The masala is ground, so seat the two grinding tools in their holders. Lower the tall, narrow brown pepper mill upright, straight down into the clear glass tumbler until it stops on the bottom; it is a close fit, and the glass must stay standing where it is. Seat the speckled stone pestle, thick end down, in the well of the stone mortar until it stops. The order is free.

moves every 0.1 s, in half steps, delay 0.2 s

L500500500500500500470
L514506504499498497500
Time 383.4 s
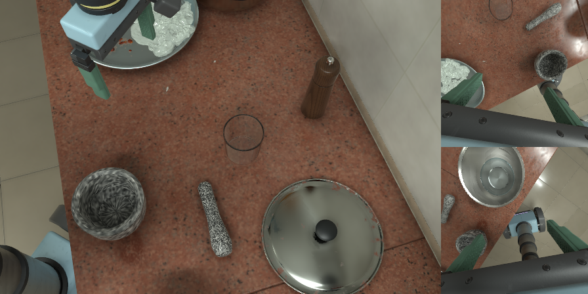C564 R445630243501600499452500412110e388587194 L462622343501600500453500412110e418583402

L536514512497496492500
L562524522495492487500
L583532530493490481500
L596536536492490479500
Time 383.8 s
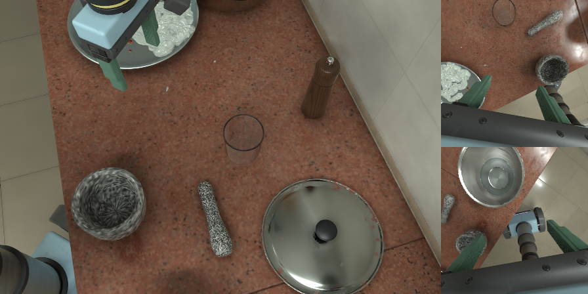C564 R445630243501600499452500412110e388587194 L469625346506600498456501410080e419586403

L602538536491488476500
L604538537492488474500
L604538537492488474500
L604536537492486474500
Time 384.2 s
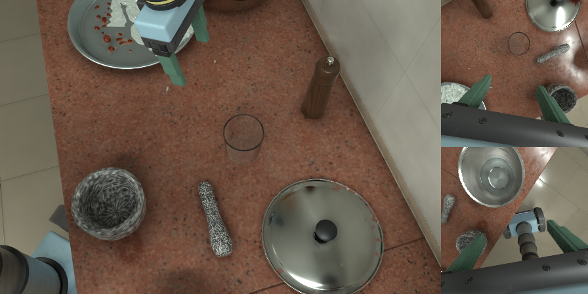C564 R445630243501600499452500412110e388587194 L491633354523597494464502407080e423596405

L604538537491486476500
L604538537491488476500
L606536538492488474500
L605534535492488474500
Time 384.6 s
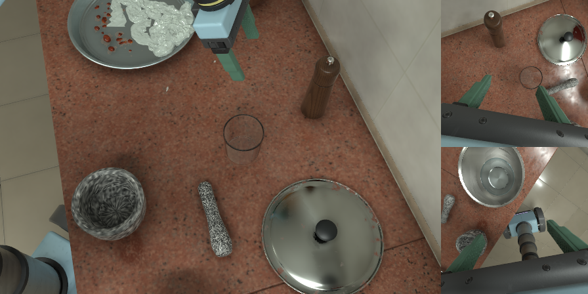C564 R445630243501600499452500412110e388587194 L513641362539591491473502404080e427601404

L600534531491488476500
L584528523494490480500
L561518515496492485500
L537508506496494489500
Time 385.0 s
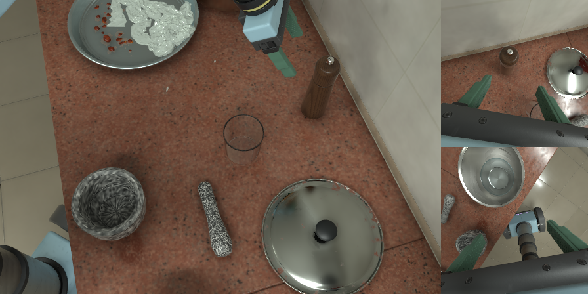C564 R445630243501600499452500412110e388587194 L533649369554583490481501402080e433600399

L515502500498498495500
L503500499
hold
hold
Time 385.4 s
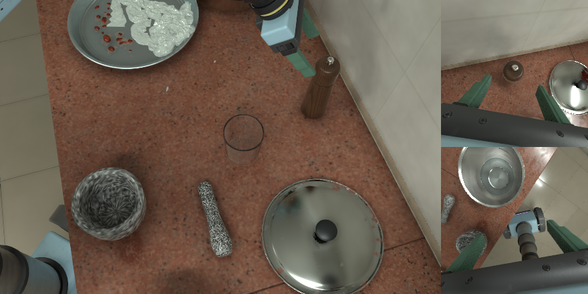C564 R445630243501600499452500412110e388587194 L538650369558581490483500401080e435599397

L507508499
L518524499
L528538502502500501500
L535546501
L537548497
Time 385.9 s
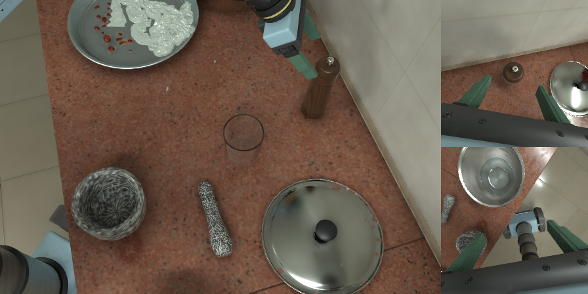C564 R445630243501600499452500412110e388587194 L540653369558581490483500401080e438599394

L535548496501500498500
L530542496
L524532496
L514520498
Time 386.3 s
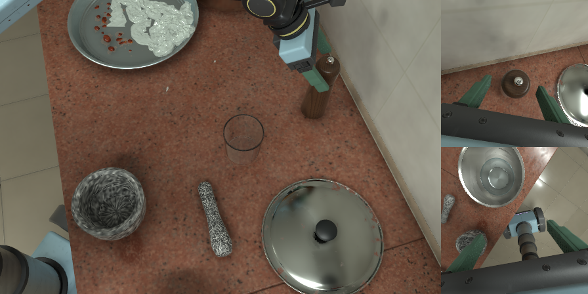C564 R445630243501600499452500412110e388587194 L549665369558581491483501402080e445602387

hold
hold
hold
hold
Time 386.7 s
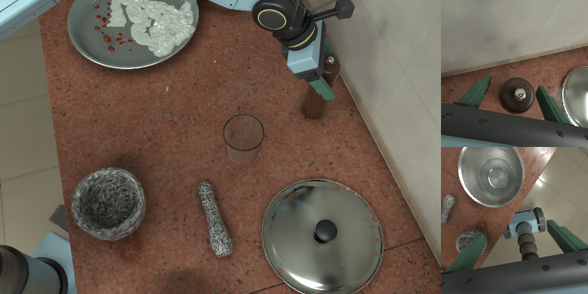C564 R445630243501600499452500412110e388587194 L550667368558581491483501402080e447603385

L500500500500500500460
L500500500500500500460
L500500500500500500460
L500500500500500500460
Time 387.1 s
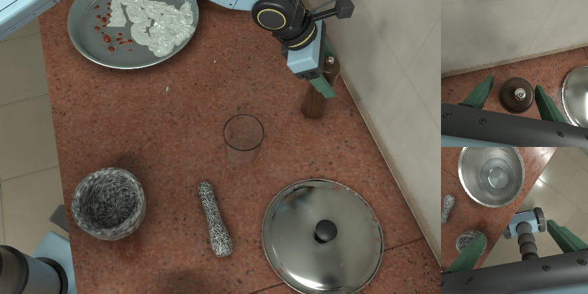C564 R445630243501600499452500412110e388587194 L550667368559581491483501402050e447603385

L500500500500500500460
L500500500500500500490
L500496500500500500490
L496474498500502500490
L494446495
L482420487500506500500
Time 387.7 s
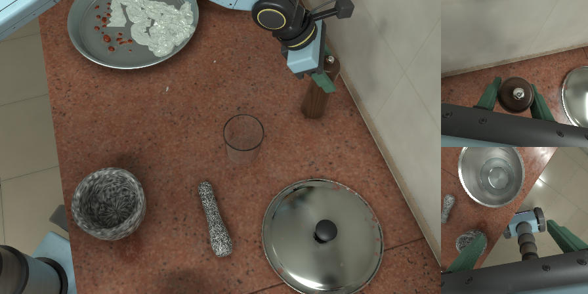C564 R445630243501600499452500412110e388587194 L550666368558581491483501402047e446602385

L470408479500508500500
L458408472500510500500
L448418465500510500500
L434440456500512500500
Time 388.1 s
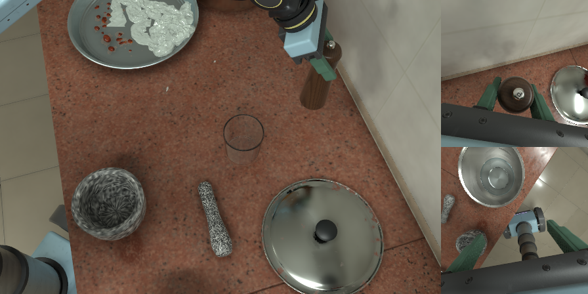C564 R445630243501600499452500412110e388587194 L546649365558581488478501402047e440596390

L422460449500512500500
L414480443500512500500
L412492442500510500500
L412500442499510502500
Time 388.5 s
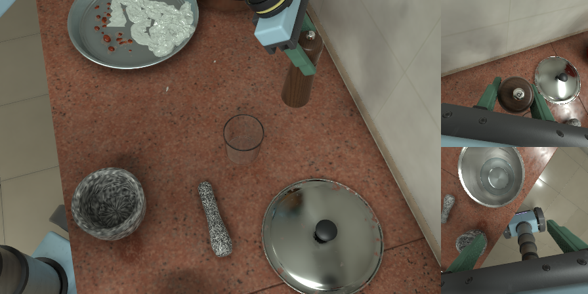C564 R445630243501600499452500412110e388587194 L531638356557580484470502405047e431597399

L420504445499510502500
L440512459500508500500
L463518474
L484514488499502502500
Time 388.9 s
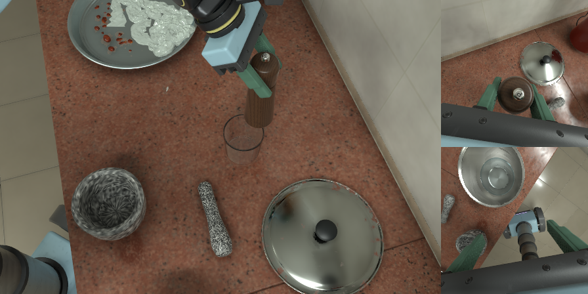C564 R445630243501600499452500412110e388587194 L513638344556581480464502407047e427605405

hold
L498498499
hold
hold
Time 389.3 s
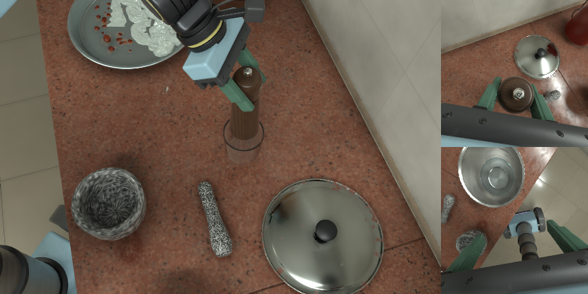C564 R445630243501600499452500412110e388587194 L510641342555581479463501407047e427607405

L500502500
L500516500
L500532500
L500548500
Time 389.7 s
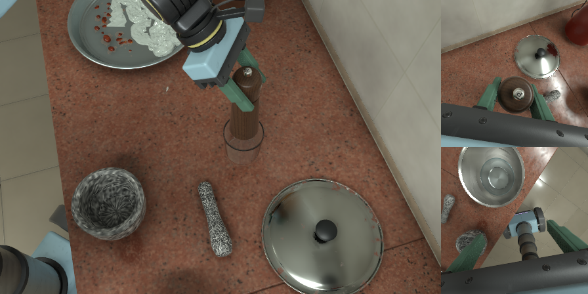C564 R445630243501600499452500412110e388587194 L510642342555581479462501407047e427608405

L500558500
L498562499
L498562499
L500550500e499534502
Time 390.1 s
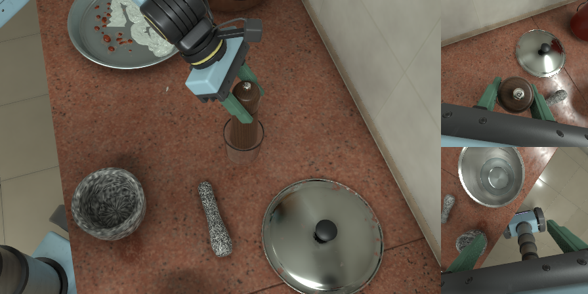C564 R445630243501600499452500412110e388587194 L510656342555581479462501407047e428617406

L500538500
L498528499
L498522499
L500512500
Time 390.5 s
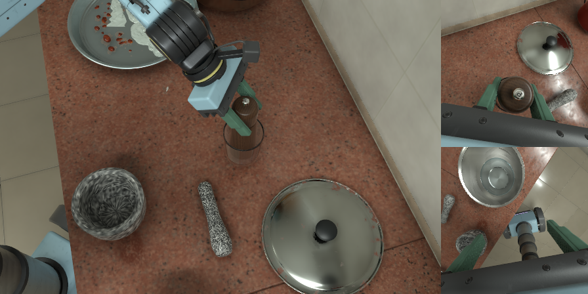C564 R445630243501600499452500412110e388587194 L510663342555581479462501407047e427623406

hold
hold
hold
L499502502500500500519
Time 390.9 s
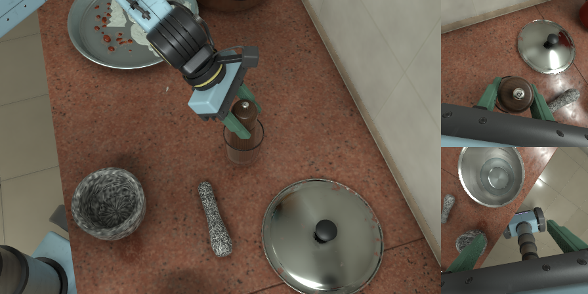C564 R445630243501600499452500412110e388587194 L510665341555581479462501407047e427623406

hold
L500502500
hold
L493486501
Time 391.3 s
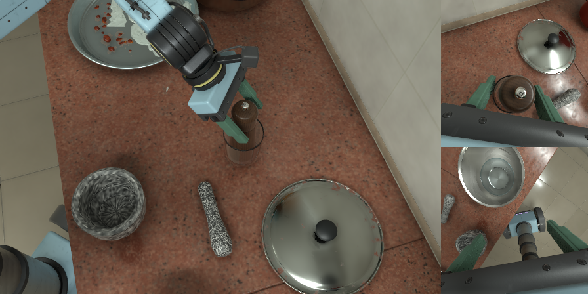C564 R445630243501600499452500412110e388587194 L510665342555581479462501407066e427624406

L481466509
L465444514
L452426518
L451428497502510501500
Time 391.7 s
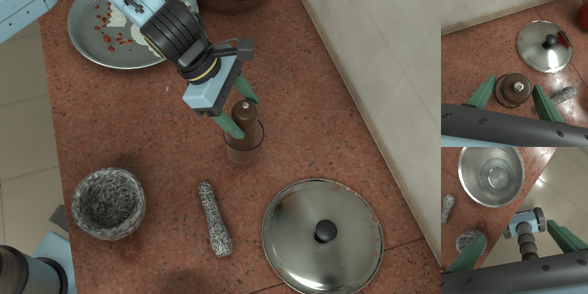C564 R445630243501600499452500412110e388587194 L505656344555581478462501407066e425634406

L457448460502522501500
L467468434502532501500
L474488422502536501500
L478504433501534503500
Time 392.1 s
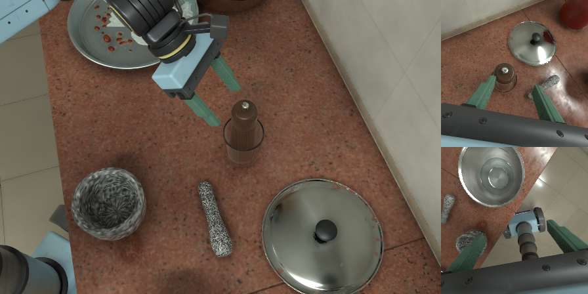C564 R445630243501600499452500412110e388587194 L497647336551581472450501414066e426630406

L481518451499530502500
L484522473499524502500
L490518489499516502500
L494520495500512500500
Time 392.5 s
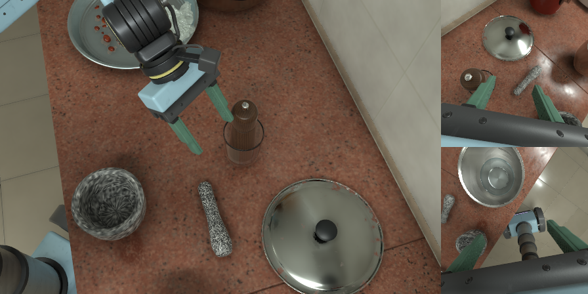C564 R445630243501600499452500412110e388587194 L493649325543582462432502427066e427620406

L494528495500512500500
L493542492500518500500
L494560484499528502500
L494572475501534503500
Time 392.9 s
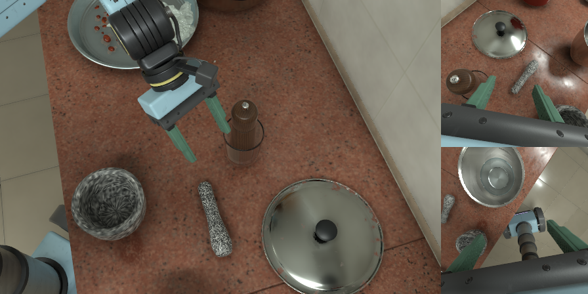C564 R445630243501600499452500412110e388587194 L491657324537582457423501437066e427626406

L496576472501536503500e519400487
L497576472501534503500e535400468
L498574471499534502500e544432457
L498560475500528500500e540468461
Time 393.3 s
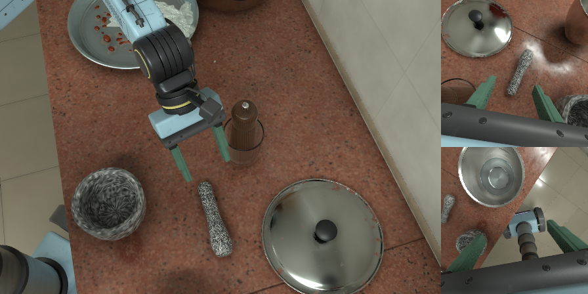C564 R445630243501600499452500412110e388587194 L490672319524583450410500456066e431610403

L498542481500520500500
L499524488498512499500
hold
hold
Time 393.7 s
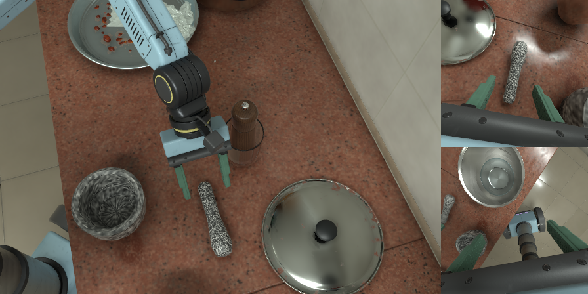C564 R445630243501600499452500412110e388587194 L490682315516583447404500471066e437606397

hold
L498500499
L501510494502500501492
L506526483
L509542471
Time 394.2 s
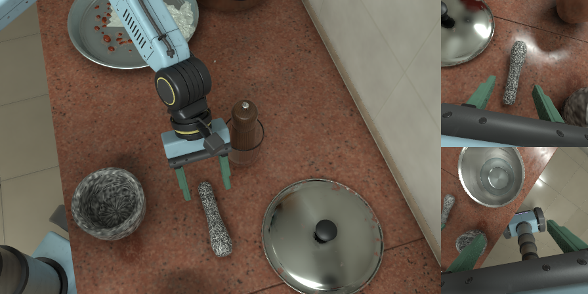C564 R445630243501600499452500412110e388587194 L490682314516583447404500472066e438605396

L511550467501500498500
L510548469
L507540475
L504528482
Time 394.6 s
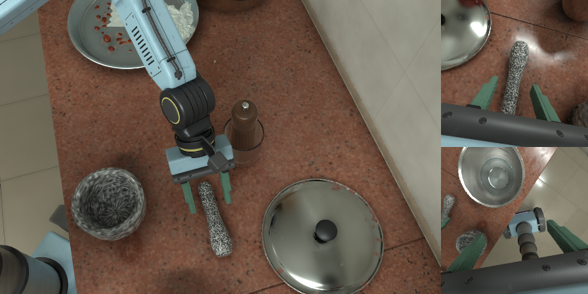C564 R445630243501600499452500412110e388587194 L492691308516584448404501472058e446604386

hold
hold
hold
hold
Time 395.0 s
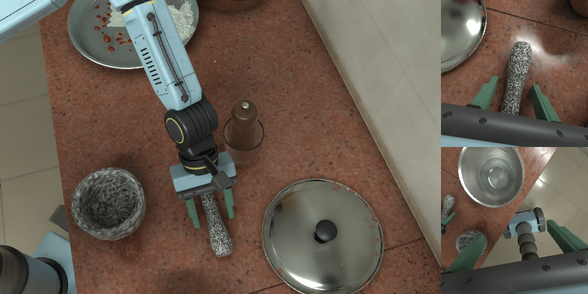C564 R445630243501600499452500412110e388587194 L493696305516583447404501472058e449605382

L500500500500500500460
L500500500500500500460
L500500500500500500460
L500500500500500500463
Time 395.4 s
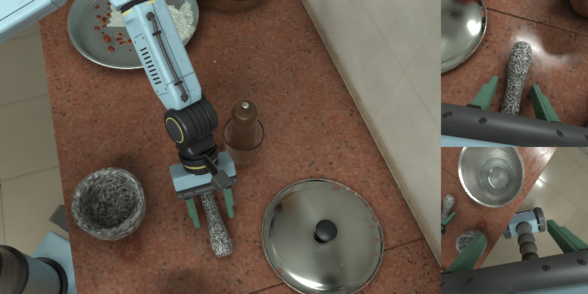C564 R445630243501600499452500412110e388587194 L492696305516583447404501472037e449604382

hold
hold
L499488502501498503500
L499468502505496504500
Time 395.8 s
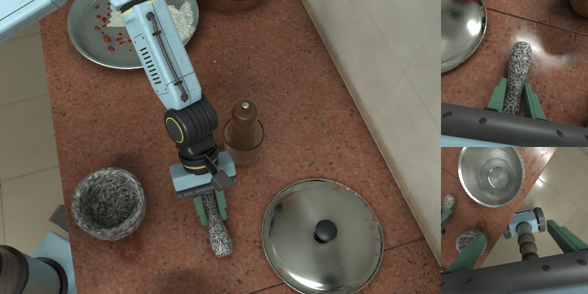C564 R445630243501600499452500412110e388587194 L492696305516583447404501472028e449604383

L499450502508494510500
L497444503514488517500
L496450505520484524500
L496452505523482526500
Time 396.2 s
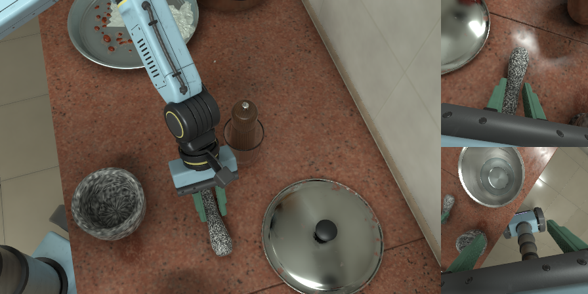C564 R445630243501600499452500412110e388587194 L492687306513588453406496466029e448598382

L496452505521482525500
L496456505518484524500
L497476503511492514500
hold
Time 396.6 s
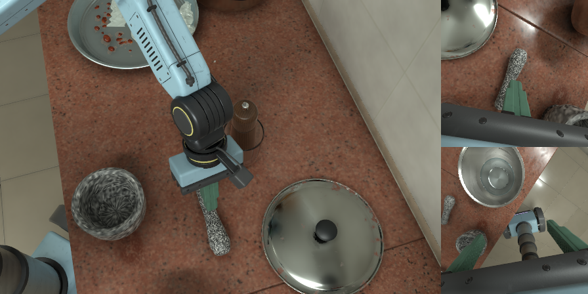C564 R445630243501600499452500412110e388587194 L491676307500595469414484452000e448590376

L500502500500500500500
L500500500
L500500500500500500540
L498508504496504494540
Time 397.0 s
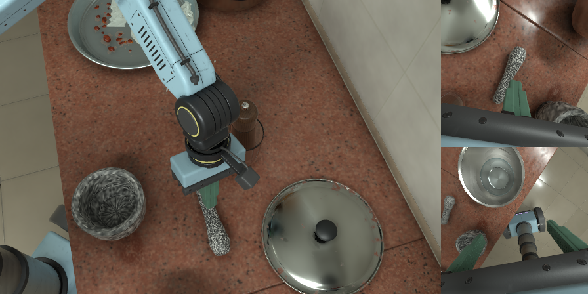C564 R445630243501600499452500412110e388587194 L491676307499595470414484452000e449589375

L498516508489508486540
L499524513482512481540
L496530514480514477528
L496536514479514475500
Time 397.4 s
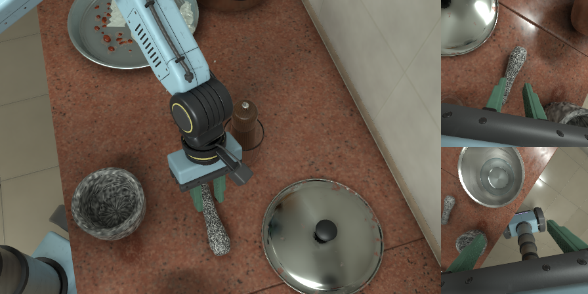C564 R445630243501600499452500412110e388587194 L491680309507592461409490459052e447593380

L497538507479514475500
L500546496484512482500
L506552483491508487500
L511548476
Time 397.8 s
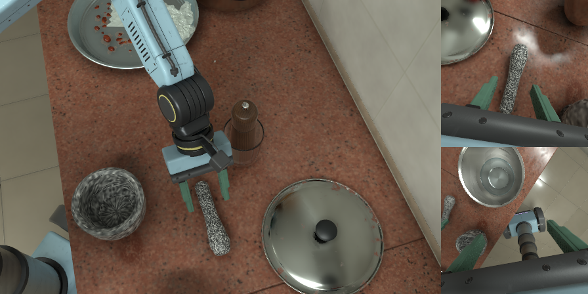C564 R445630243501600499452500412110e388587194 L490689309516584448405499469059e444602389

L506538477
L504522486
hold
L500500500
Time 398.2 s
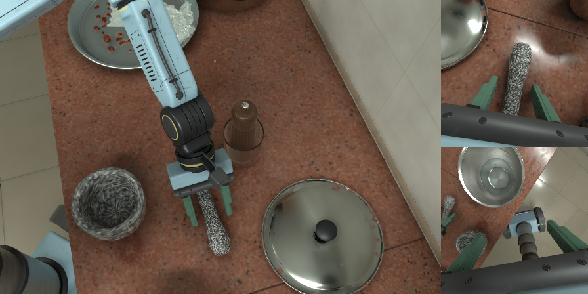C564 R445630243501600499452500412110e388587194 L492696305517583447405501470059e449604383

hold
L500500500500500500460
L500500500500500500460
L500500500500500500460
L500500500500500500460
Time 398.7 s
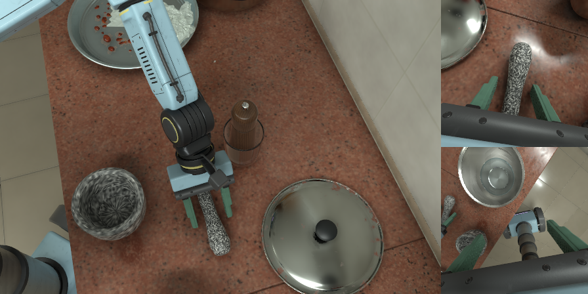C564 R445630243501600499452500412110e388587194 L492696305518583447405501470045e449604383

L500500500500500500470
hold
L500496500
L499478502501498503500
L498456504506494507500
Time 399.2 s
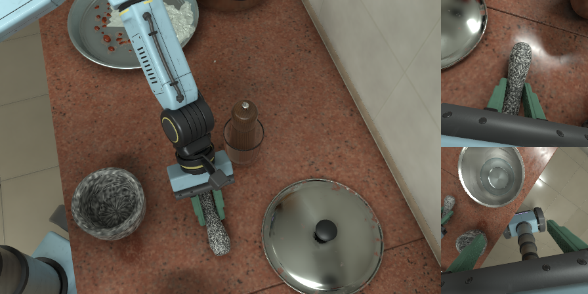C564 R445630243501600499452500412110e388587194 L491695305517583448405501469028e449604383

L497446503511490514500
L497446503516486523500
L497446503519484526500
L496446505521482527500
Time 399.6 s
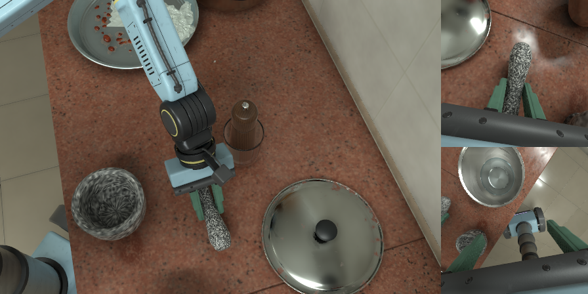C564 R445630243501600499452500412110e388587194 L491686306512589455408494462028e447597382

L496448505521482527500
L494450504521482527500e505460460
L492450503520482524500e503460460
L489452504520482524500
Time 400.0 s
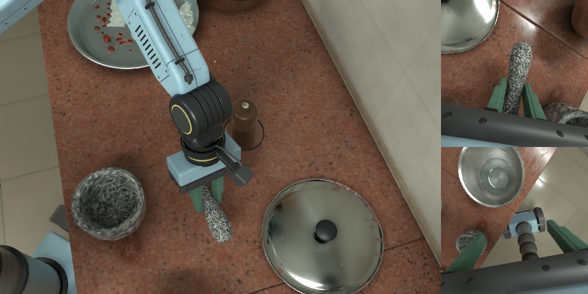C564 R445630243501600499452500412110e388587194 L490675307499595470416483448028e448589375

L485454504519482526500
L482458505521482527500e507486470
L478462505521482527500e508496477
L472466503519482526500e508502482
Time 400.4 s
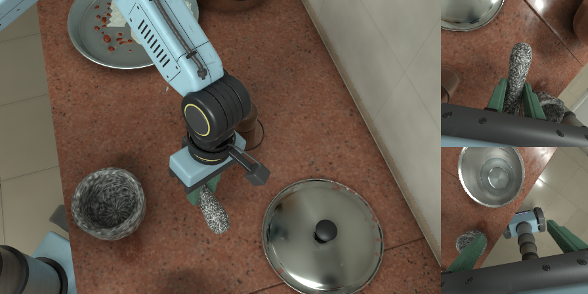C564 R445630243501600499452500412110e388587194 L487665308483597483429476434028e449583368

L468470503519482526500e509506485
L465472504521482525500e510510487
L460476501521484525500e510510489
L455478501519484526500e508504488
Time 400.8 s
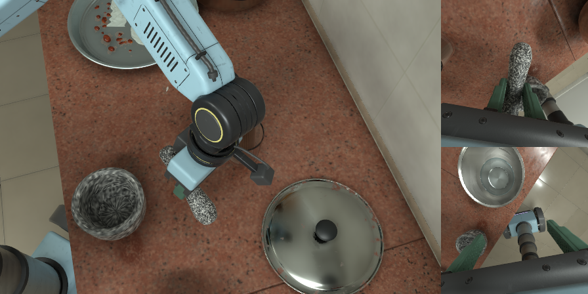C564 R445630243501600499452500412110e388587194 L480659309466594494444475421028e451584364

L453482502519482526500e507508494
L451484501521482527500e506512496
L446486502521482527500
L445488499519482526500
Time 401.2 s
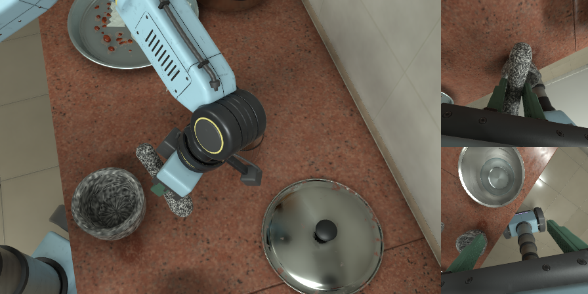C564 R445630243501600499452500412110e388587194 L468655309446584503462479410028e452586363

L443488500519482526500
L443488500521482527500
L444488498521482527500
L445490499519482526500e507520510
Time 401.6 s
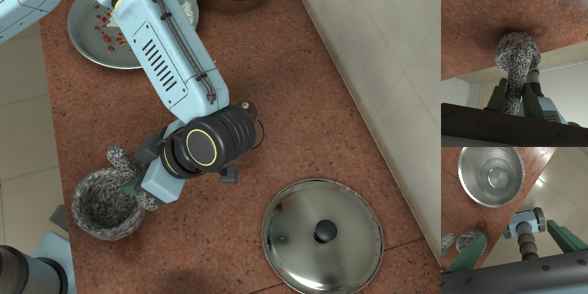C564 R445630243501600499452500412110e388587194 L457653309432573505476485404028e452586362

L447494500519482526500e507524514
L454498499518484524500e506518505
L468504498515488520500e505510498
L479508497511490514500
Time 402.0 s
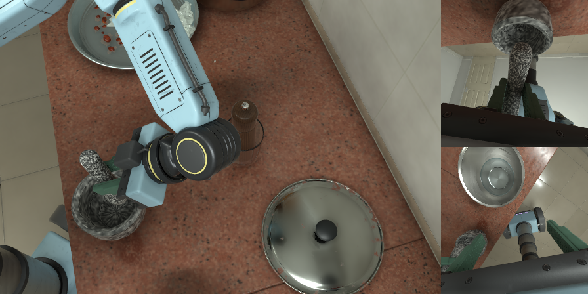C564 R445630243501600499452500412110e388587194 L446652309419558505491496400028e454589363

L491506500506494507500
L497500501
hold
hold
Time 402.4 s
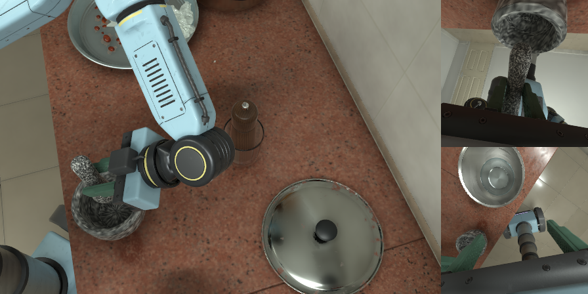C564 R445630243501600499452500412110e388587194 L443653309415553504496501400028e454590363

L499518497
L495540496497500501500
L496558498
L498566499
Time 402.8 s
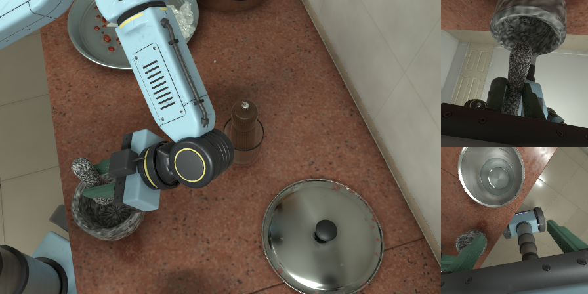C564 R445630243501600499452500412110e388587194 L443659308415553503496500400028e455592362

L500562500
L501552498
L500538500
L500526500
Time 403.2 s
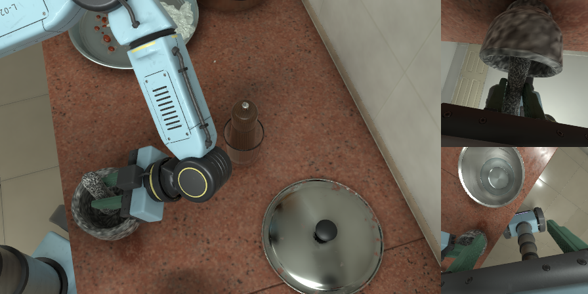C564 R445630243501600499452500412110e388587194 L443672308415552503496500400028e458599359

L500514500
hold
hold
hold
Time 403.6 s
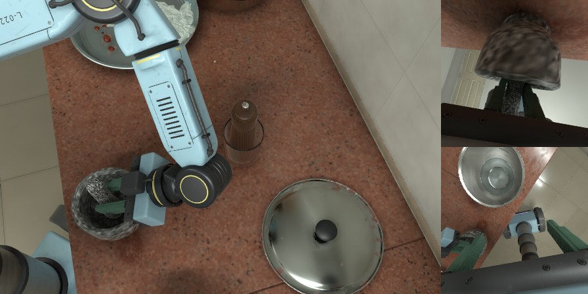C564 R445630243501600499452500412110e388587194 L443674308415552504496500400028e459600358

L500504500500500500520
hold
hold
hold
L511490501
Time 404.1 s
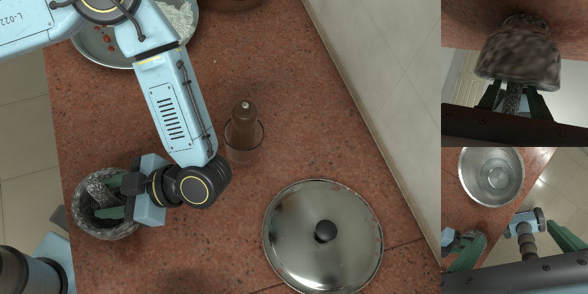C564 R445630243501600499452500412110e388587194 L443675308415552504496500400048e459601357

L533474500
L552452498
L563434496
L565418497
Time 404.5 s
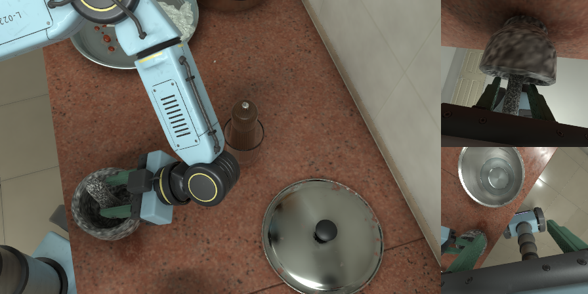C564 R445630243501600499452500412110e388587194 L449669308415552504496500400048e459599356

L558412498
L546420497500500500500
L534440498
L521462498
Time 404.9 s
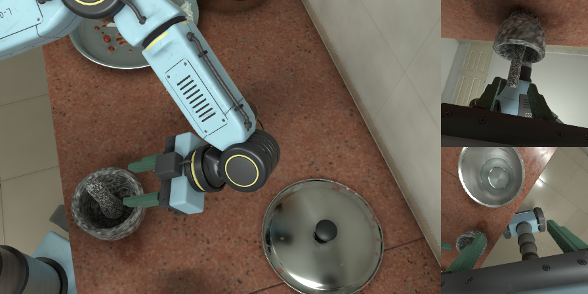C564 R445630243501600499452500412110e388587194 L461651307415553503496500400048e458594353

L509484500
hold
hold
hold
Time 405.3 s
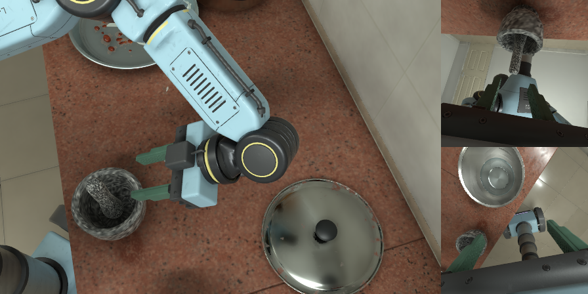C564 R445630243501600499452500412110e388587194 L464646307415553503496500400048e458593352

hold
hold
hold
hold
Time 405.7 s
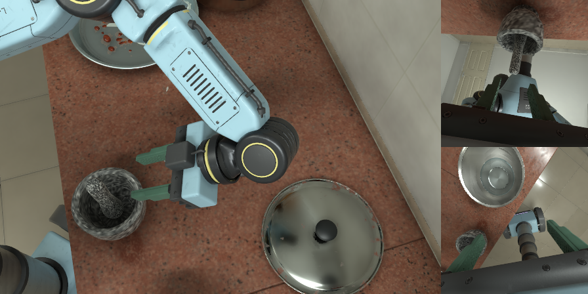C564 R445630243501600499452500412110e388587194 L464646307415553503496500400048e458593352

hold
hold
hold
hold
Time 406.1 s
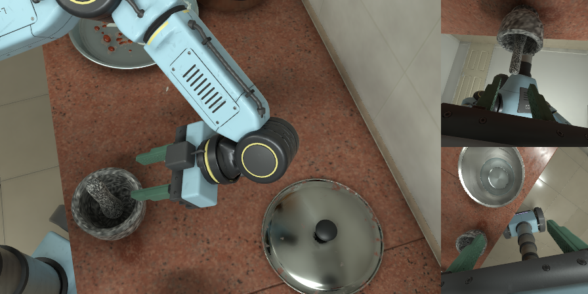C564 R445630243501600499452500412110e388587194 L464646307415553503496500400048e458593352

hold
hold
hold
hold
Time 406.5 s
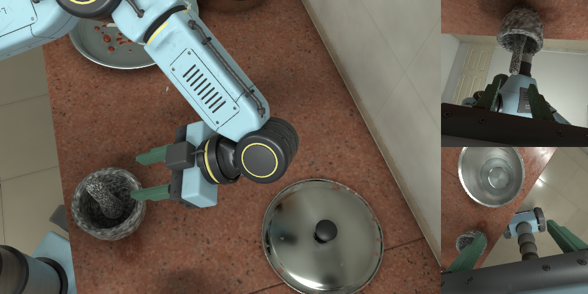C564 R445630243501600499452500412110e388587194 L464646307415553503496500400048e458593352

hold
hold
hold
hold
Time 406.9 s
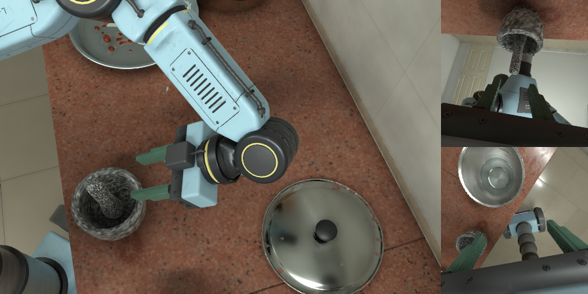C564 R445630243501600499452500412110e388587194 L464646307415553503496500400048e458593352

done
